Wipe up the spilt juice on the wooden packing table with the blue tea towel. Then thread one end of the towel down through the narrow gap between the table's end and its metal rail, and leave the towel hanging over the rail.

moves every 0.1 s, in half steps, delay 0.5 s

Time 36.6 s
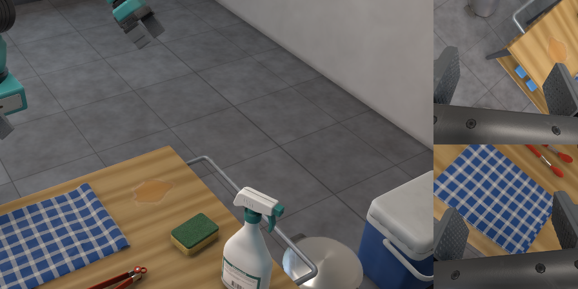C538 R397681476568564464481469407094 L468675580561573469473482405094

hold
L497506487501504502500
L494514468503508503495
L488526444504514505500
L483536422507520508496
L479542409508524509500
L480544404509524508496
L478546402509526508500
L478546402508526506496
L478546402508524506500
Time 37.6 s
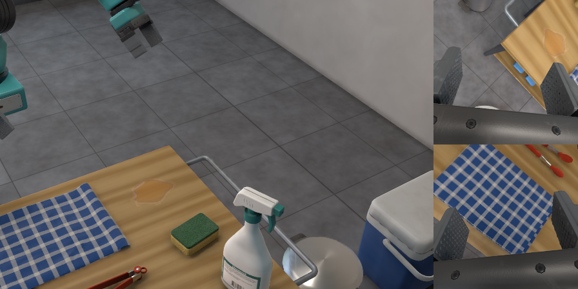C538 R397681476568564464481469407094 L466679571556575466466484407085

L478546402508524506497
L480546404507522505500
L480544404507522502496
L480544404507522502500
L480544401507522502496
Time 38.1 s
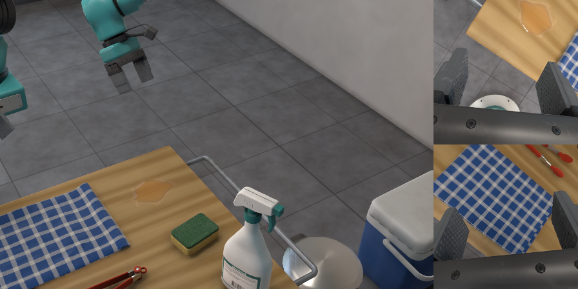C538 R397681476568564464481469407094 L461691544542582462446489416077

L480544404507520502500
L481544405504520502497
L481546405504518502500
L482550409506518500500
L484554421506516500500
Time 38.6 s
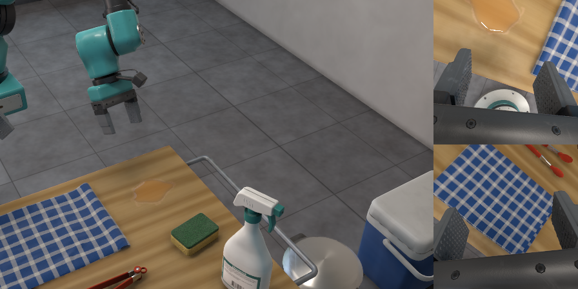C538 R397681476568564464481468407094 L455704517531587461430492429066

L485560431505514503500
L489554448505510503500
L493546464504506502500
L496528480501504502500
hold
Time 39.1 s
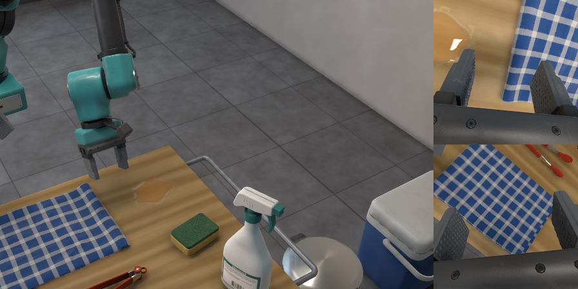C538 R397681476568564464481468407094 L450717492522589461419495442063

hold
hold
hold
L499512498
L497530497
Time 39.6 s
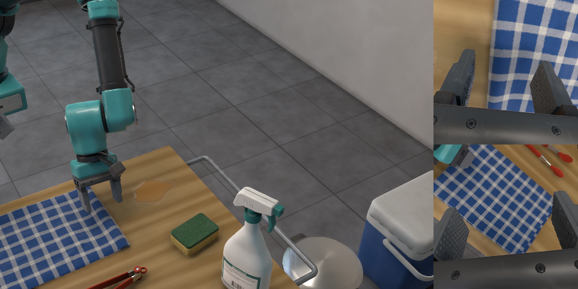C538 R397681476568564464481469407094 L447729481517591463415495448063

L497540497500498500500
L497540497
L497530497
L499518498
L500508500
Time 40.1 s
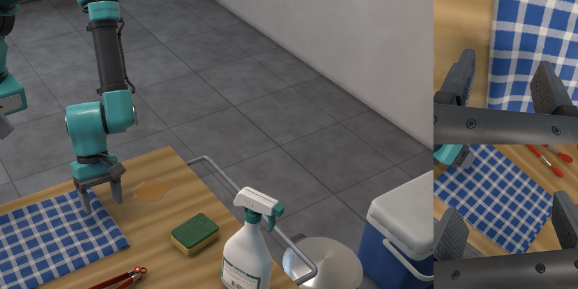C538 R397681476568564464481469407094 L447730481517591463415495448063

L498506501
L500508500
hold
L500506500500500500500
hold
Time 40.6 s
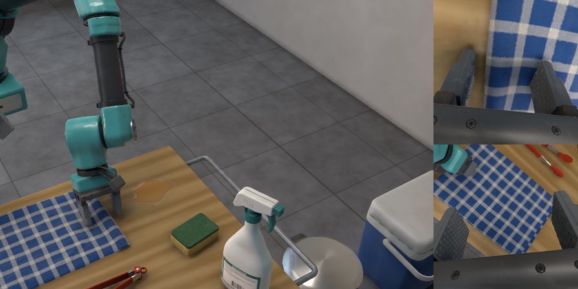C538 R397681476568564464481469407094 L447738480518591463415495447063

hold
hold
hold
L497506500500500500489
L495506497
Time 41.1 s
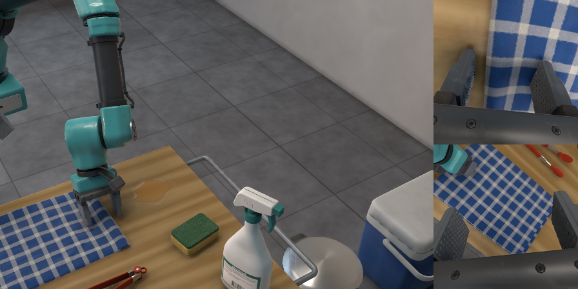C538 R397681476568564464481469407094 L447738480518591463415496447063

L490506495500500500479
L490504495
L490506495502500499490
L490506495502500499490
L492504494500500500490
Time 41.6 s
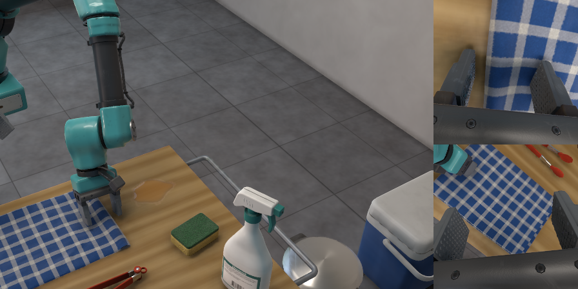C538 R397681476568564464481469407094 L447738480518591463415496447058

L489506494500500500490
L490506495502500499490
L489504494502500499490
L492506494500500500492
L495506497500500500493
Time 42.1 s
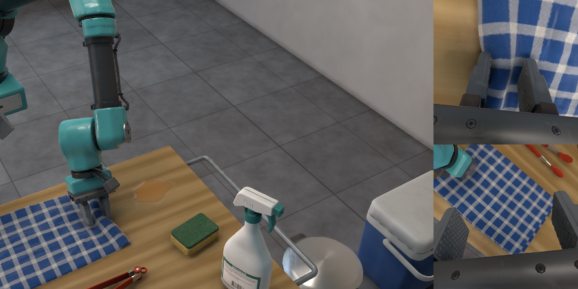C538 R397681476568564464481469407094 L444738478518591463415496447028

L497506500
hold
L500504500
hold
hold
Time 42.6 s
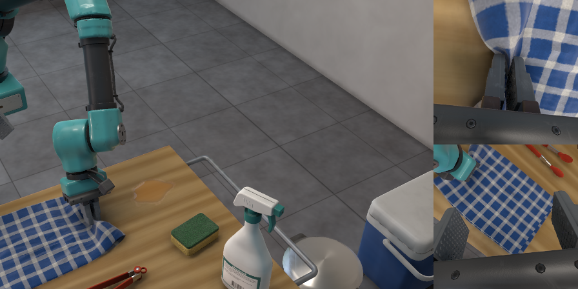C538 R397681476568564464481469407094 L442738477519591463416496447004

hold
hold
hold
hold
L500506500
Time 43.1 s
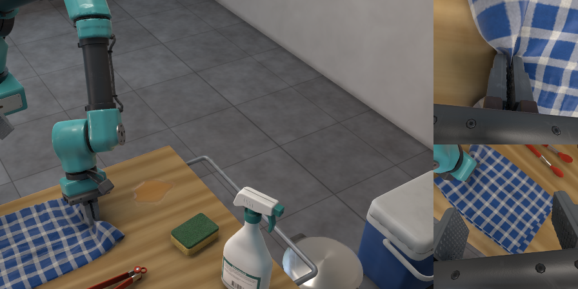C538 R397681476568564464481469407094 L441738477519591463416496447004

hold
hold
L498504501
hold
hold
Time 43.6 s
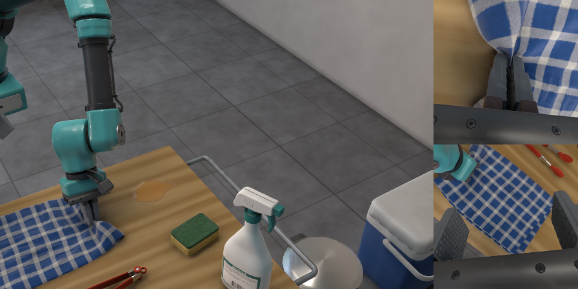C538 R397681476568564464481469407094 L441738477519591463416496447004

L500506500
hold
L500504500
hold
hold
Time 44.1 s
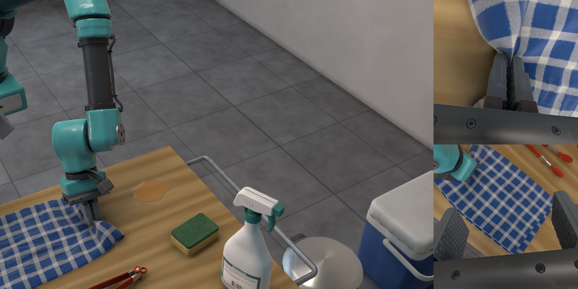C538 R397681476568564464481469407094 L441738477519591463415496447004

hold
hold
hold
hold
hold
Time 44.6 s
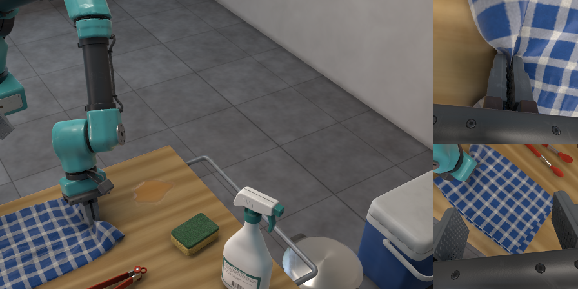C538 R397681476568564464481469407094 L441738477519591463416496447004

hold
L500506500
hold
hold
L500504500
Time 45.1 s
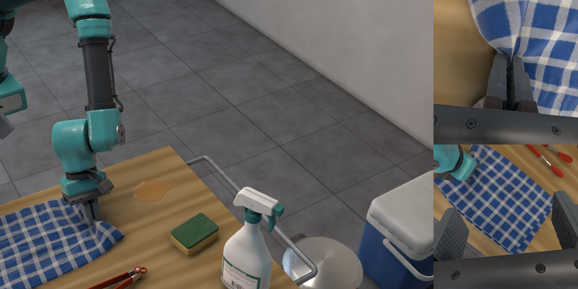C538 R397681476568564464481469407094 L441738477519591463416496447004

hold
hold
hold
hold
L500506500
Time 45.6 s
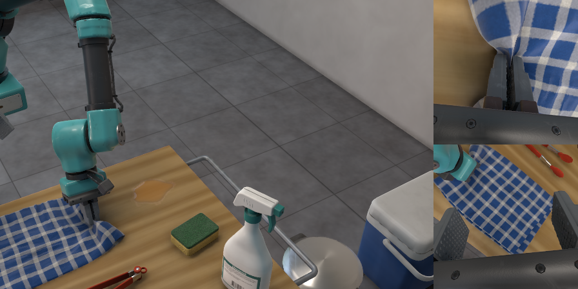C538 R397681476568564464481469407094 L441738477519591463416496447004

hold
L500504500
hold
hold
hold
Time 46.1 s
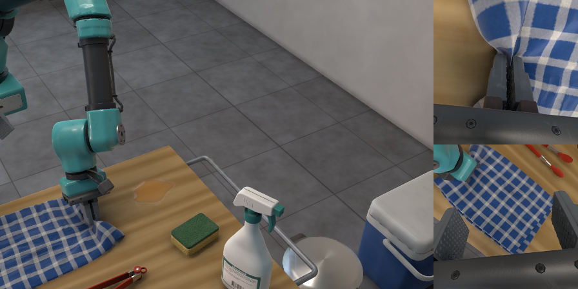C538 R397681476568564464481469407094 L441738477519591463416496447004

hold
hold
L500506500
hold
hold
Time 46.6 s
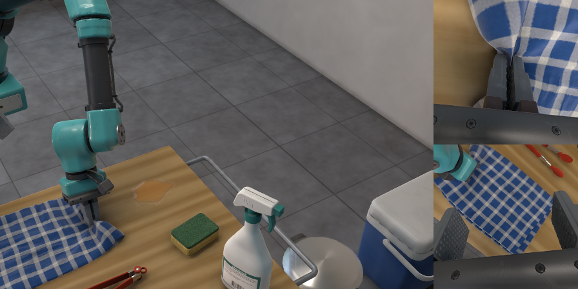C538 R397681476568564464481469407094 L441738477519591463416496447004

L500504500
hold
hold
hold
hold
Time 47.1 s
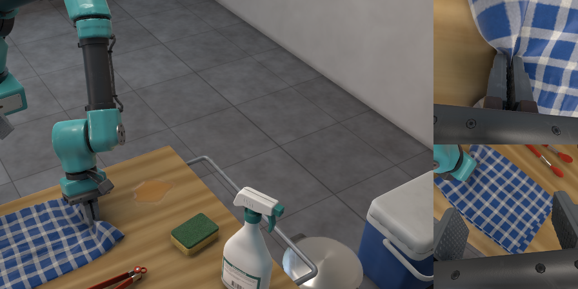C538 R397681476568564464481469407094 L441738477519591463416496447004

L503506503
L513506518503500497500
L527504534503498495500
L540504552505498493500
L547504560508498491500
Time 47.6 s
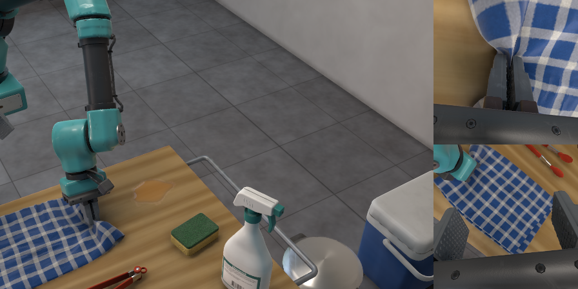C538 R397681476568564464481469407094 L441738477519591463416496447004

L550502563509496489500
L553500560508496491500
L559498549505496490500
L563498530506496492500
L560498498
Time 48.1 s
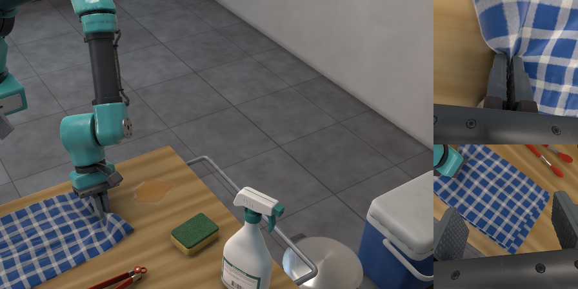C538 R397681476568564464481469407094 L448738485523591466416501446004

L554500480503500497500
L547504483
L533506501500500497500
L511506528
L494506551
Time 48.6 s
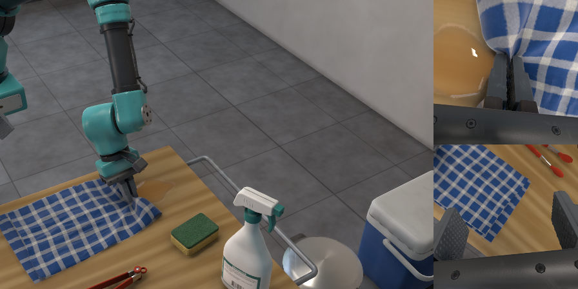C538 R397681476568564464481469407094 L463738496531591472418510443004

L483504563502498499500
L485502558
L500502537
L522502510503500500500
L538502486503500497500
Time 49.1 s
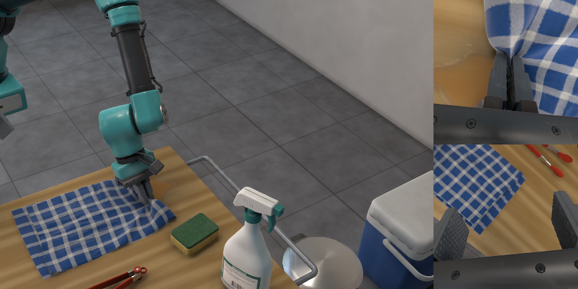C538 R397681476568564464481469407094 L471738497532590472418512443004

L546502468
L548502461502500499500
L545504469
L525502502500500497500
L503502537
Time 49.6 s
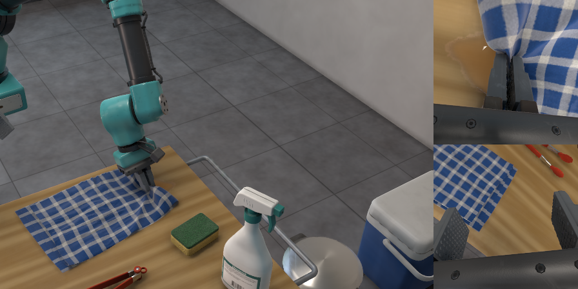C538 R397681476568564464481469407094 L472738506533591474419513443004

L490502556502500499500
L486500560
L490502556502498499500
L501500541
L523500509502500499500
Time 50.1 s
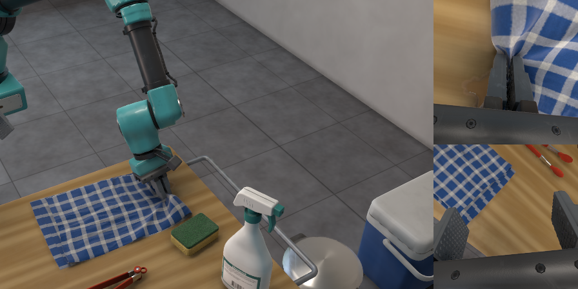C538 R397681476568564464481469407094 L481738502534590474419515443004

L540502476
L548502461503500497500
L548502464
L540502481
L527500506
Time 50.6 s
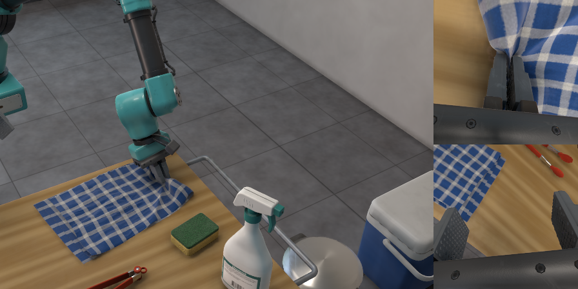C538 R397681476568564464481469407094 L480737515535590475420516443004

L508500533500500497500
L489500552
L483500560502500499500
L486500554
L507500529502498499500
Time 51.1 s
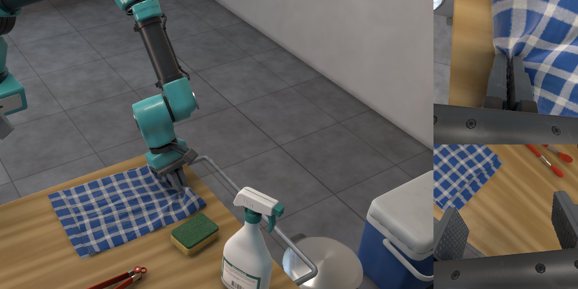C538 R397681476568564464481469407094 L491738508536590477420517443004

L527502500
L535500483502500499500
L531502478
L518502484
hold
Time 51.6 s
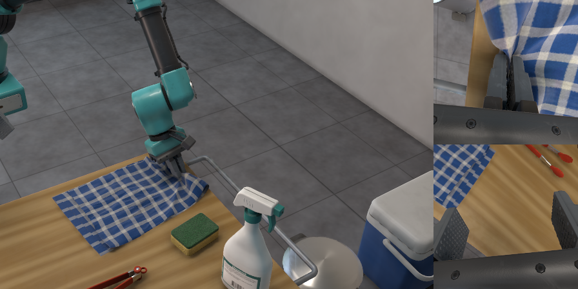C538 R397681476568564464481469407094 L489737521537590477420518443004

hold
hold
L512484505
L526464515500498500500
L540440521499496498500
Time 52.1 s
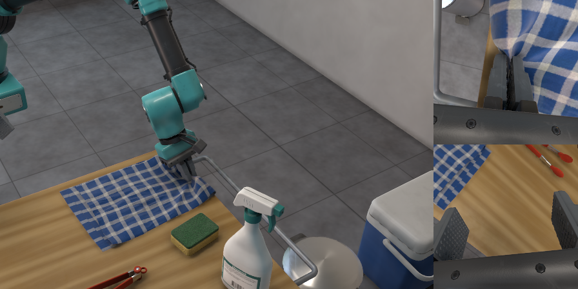C538 R397681476568564464481469407094 L496737517537590478420519443004

L546422526499494498500
L541408523497494500500
L530398513497494500500
L517396504
L510394499499496498500
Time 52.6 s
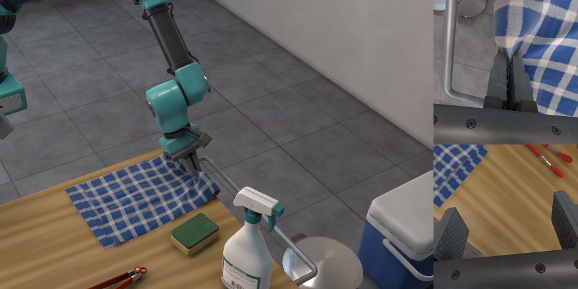C538 R397681476568564464481469407094 L500732519538590478421519442004

L507392496499494498500
L506394495498494501500
L505392496498494501500
L505392493497494500500
L509396486
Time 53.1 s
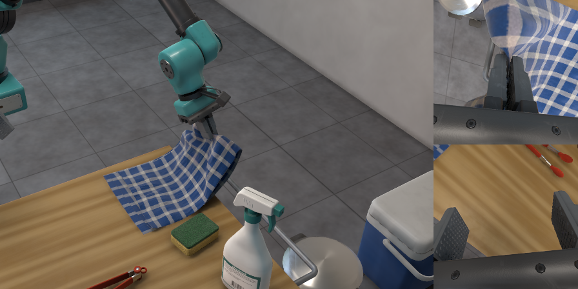C538 R397681476568564464481469407094 L508705523539589478424518438004

L514406480499496498500
L521434458
L527466439499498498500
L530488431
L529494435499500498500
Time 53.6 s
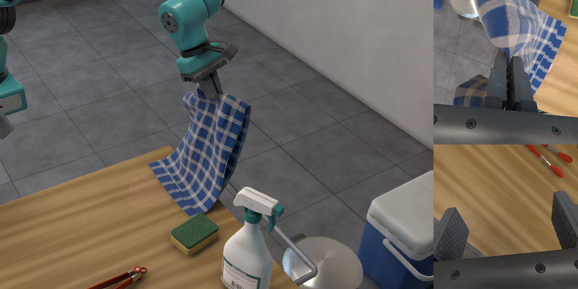C538 R397681476568564464481469407094 L509676522540589479427517434004

L525500444499500498500
L519500455
L512500477499500498500
hold
hold
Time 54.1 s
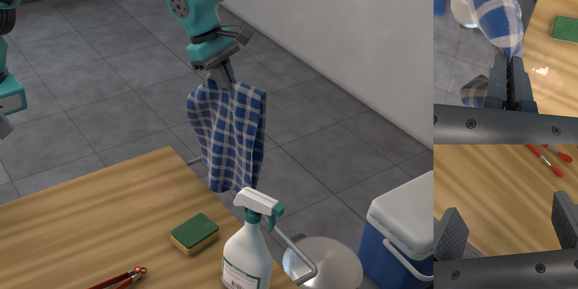C538 R397681476568564464481469407094 L516663508541589478428517432004

hold
hold
hold
L500500500
hold
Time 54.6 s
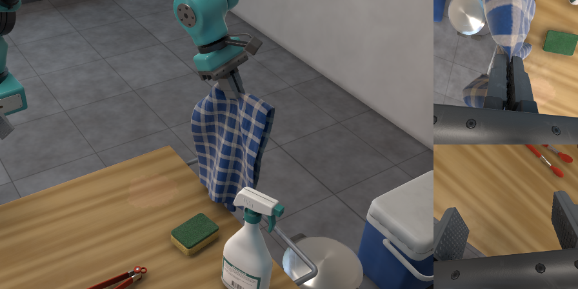C538 R397681476568564464481469407094 L519663500542588478428517432004

hold
hold
hold
hold
hold
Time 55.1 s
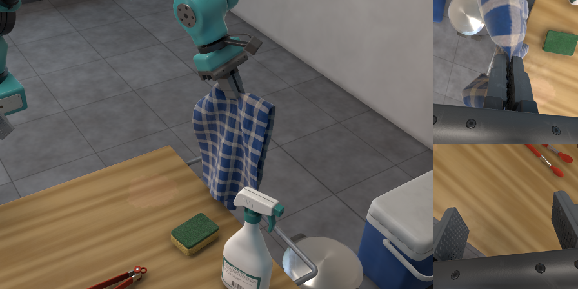C538 R397681476568564464481469407094 L519663500542588478428517432004

hold
hold
hold
hold
hold
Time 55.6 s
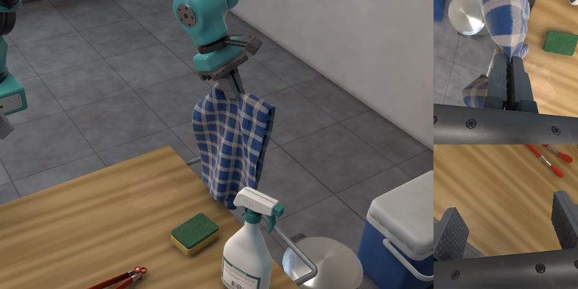C538 R397681476568564464481469407094 L519663500542588478428517432004

hold
hold
L493510495
L485522492500502500500
L489536494
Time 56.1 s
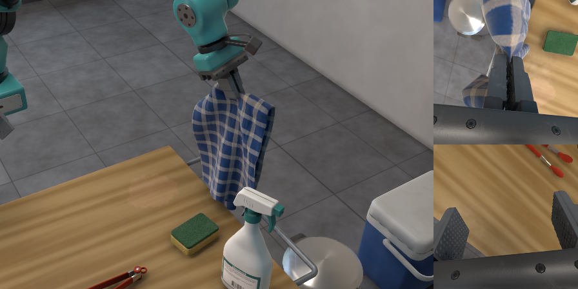C538 R397681476568564464481469407094 L519663500542588478428517432004

L497546500502502499500
L505556503502504499500
L512556508
L520558514499502498500
L526560517500504497500
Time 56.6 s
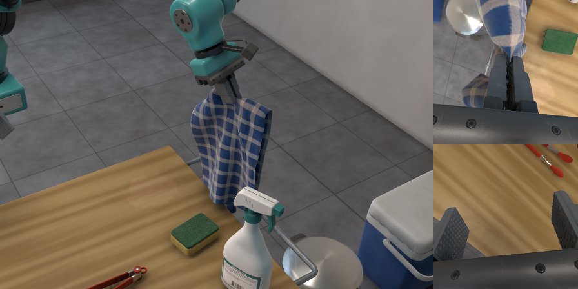C538 R397681476568564464481469407094 L517666499541588477428517433004

L526562517
L523568517502504499500
L517574514500504497500
L512578508500504497500
L505584503502506499500
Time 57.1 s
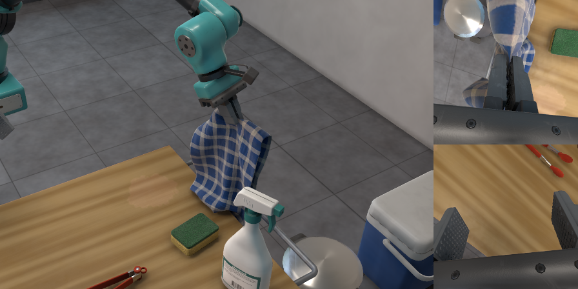C538 R397681476568564464481469407094 L521682501542588476426518435004

L504584505503506497500
L507584505502504496500
L512580508502504496500
L531560521
L546538532503500497500
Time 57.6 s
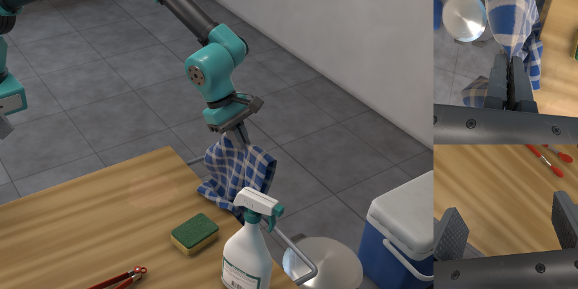C538 R397681476568564464481469407094 L526702505543587476424520438004

L554526538505500496500
L554520538
L551524535503498497500
L547530533502498496500
L538538528502498496500
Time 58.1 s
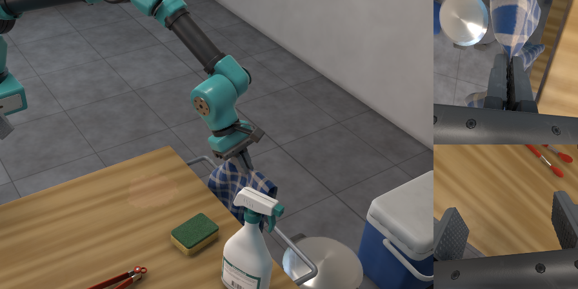C538 R397681476568564464481469407094 L531722508544586476423523441004

L531544526500498494500
L519548515500500494500
L515550514
L509546508499500496500
L505540506
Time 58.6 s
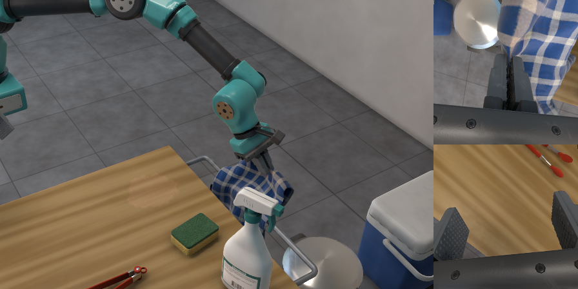C538 R397681476568564464481469407094 L545729518547586478424527441004

L504520505500500497500
hold
L500500500
hold
hold
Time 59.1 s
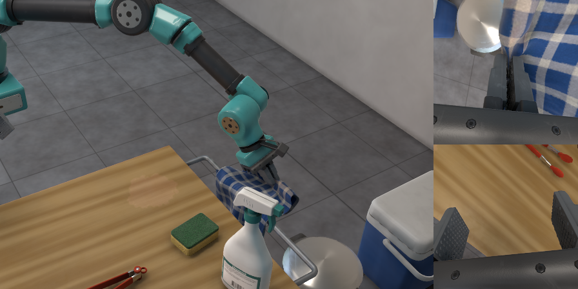C538 R397681476568564464481469407094 L549742521550584479425530441004

hold
hold
hold
hold
hold
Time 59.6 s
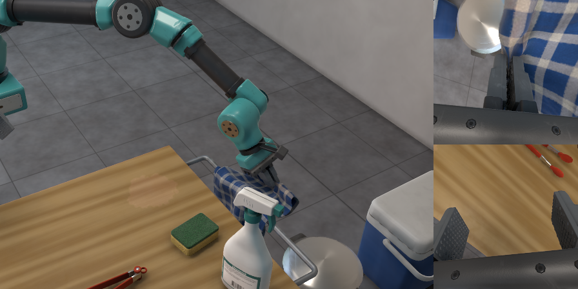C538 R397681476568564464481469407094 L549744522551584479425530441004

hold
hold
hold
hold
hold
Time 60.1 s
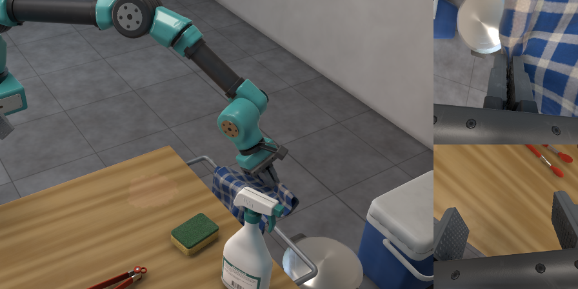C538 R397681476568564464481469407094 L549744522551584479425530441004

hold
hold
hold
hold
hold
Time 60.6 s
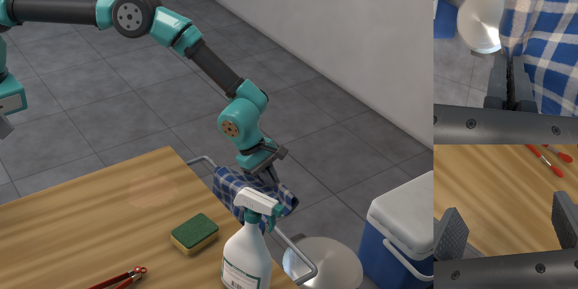C538 R397681476568564464481469407094 L549744522551584479425530441004

hold
hold
hold
hold
hold
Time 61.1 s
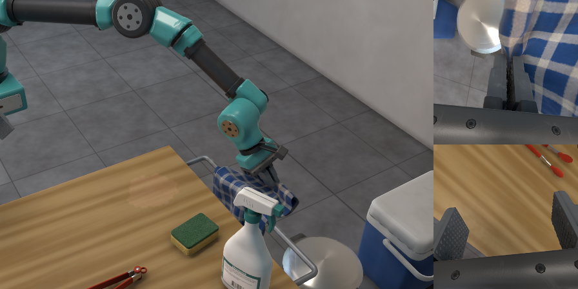C538 R397681476568564464481469407094 L549744522551584479425530441004

hold
hold
hold
hold
hold
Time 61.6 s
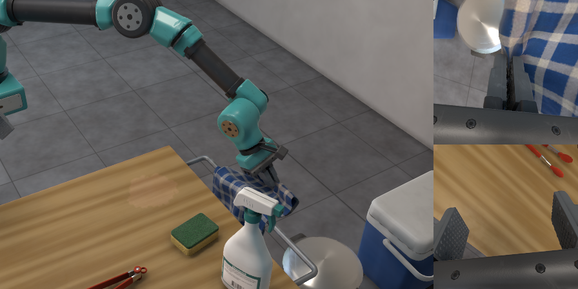C538 R397681476568564464481469407094 L549744522551584479425530441004

hold
L500500500500500500526
hold
hold
hold
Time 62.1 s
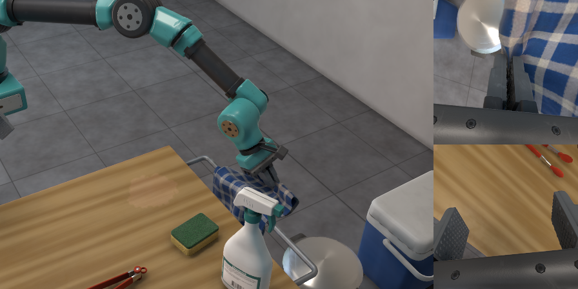C538 R397681476568564464481469407094 L549744522551584479425530441004

hold
hold
L500500500500500500506
L500488506
L501470510501500502518
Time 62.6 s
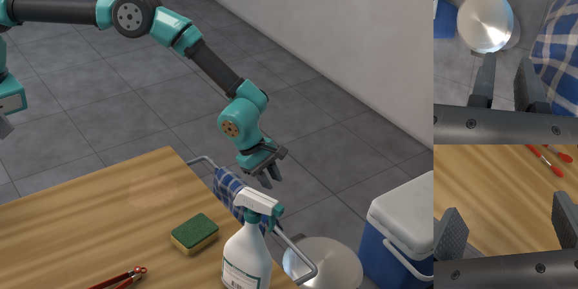C538 R397681476568564464481469407094 L549744522550584479425530441028

L499446517
L494430521501500502519
L492416528503500503500
L488416529503500503515
L485418529503498503500
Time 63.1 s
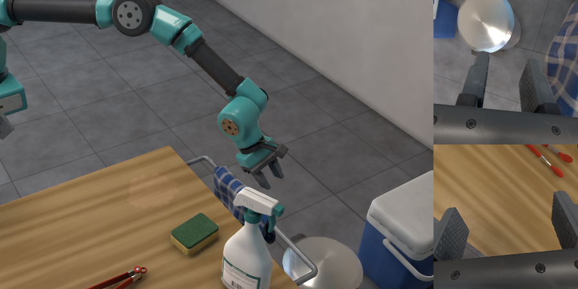C538 R397681476568564464481469407094 L549742523550584479425530441041

L484424527503498503507
L487438522
L492458515
L495480507501500502500
L498492504
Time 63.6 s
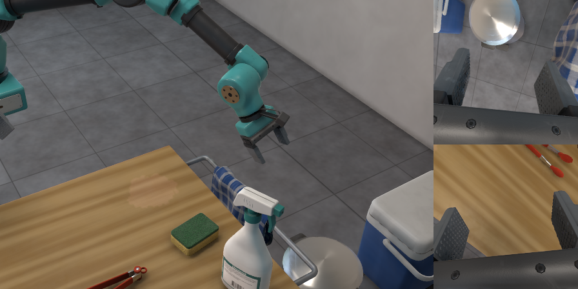C538 R397681476568564464481469407094 L547721529549585481425530442075

hold
hold
hold
hold
hold
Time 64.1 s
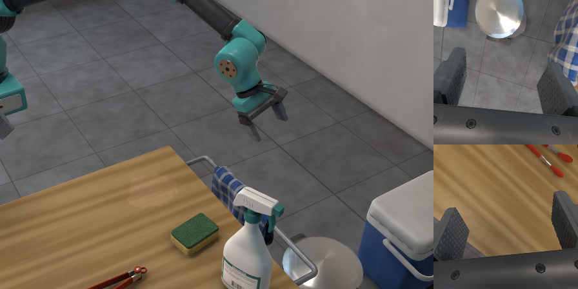C538 R397681476568564464481469407094 L545709534548586482425530441080

hold
hold
hold
hold
hold
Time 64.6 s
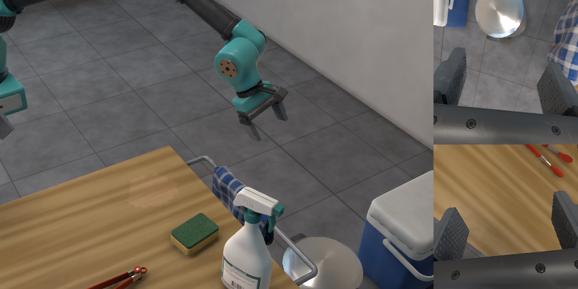C538 R397681476568564464481469407094 L545709534548586482425530441080

hold
hold
hold
hold
hold
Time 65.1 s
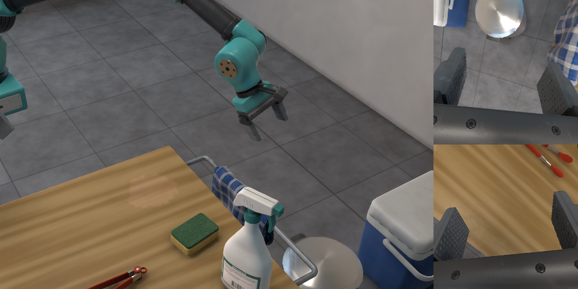C538 R397681476568564464481469407094 L545709534548586482425530441080

hold
hold
hold
hold
hold
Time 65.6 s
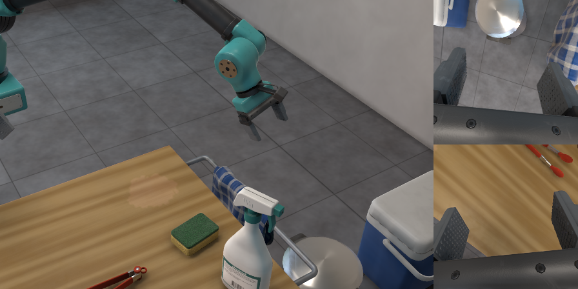C538 R397681476568564464481469407094 L545709534548586482425530441080

hold
hold
hold
hold
hold
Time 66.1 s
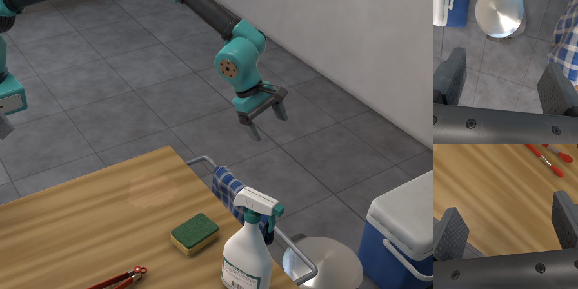C538 R397681476568564464481469407094 L545709534548586482425530441080

hold
hold
hold
hold
hold
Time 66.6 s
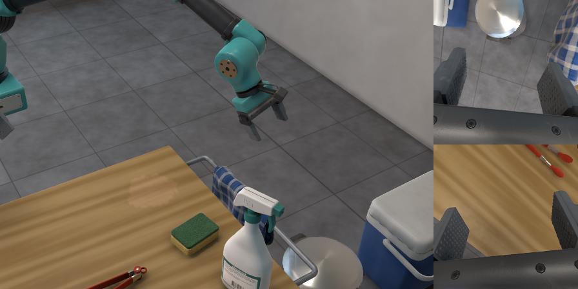C538 R397681476568564464481469407094 L545709534548586482425530441080

done
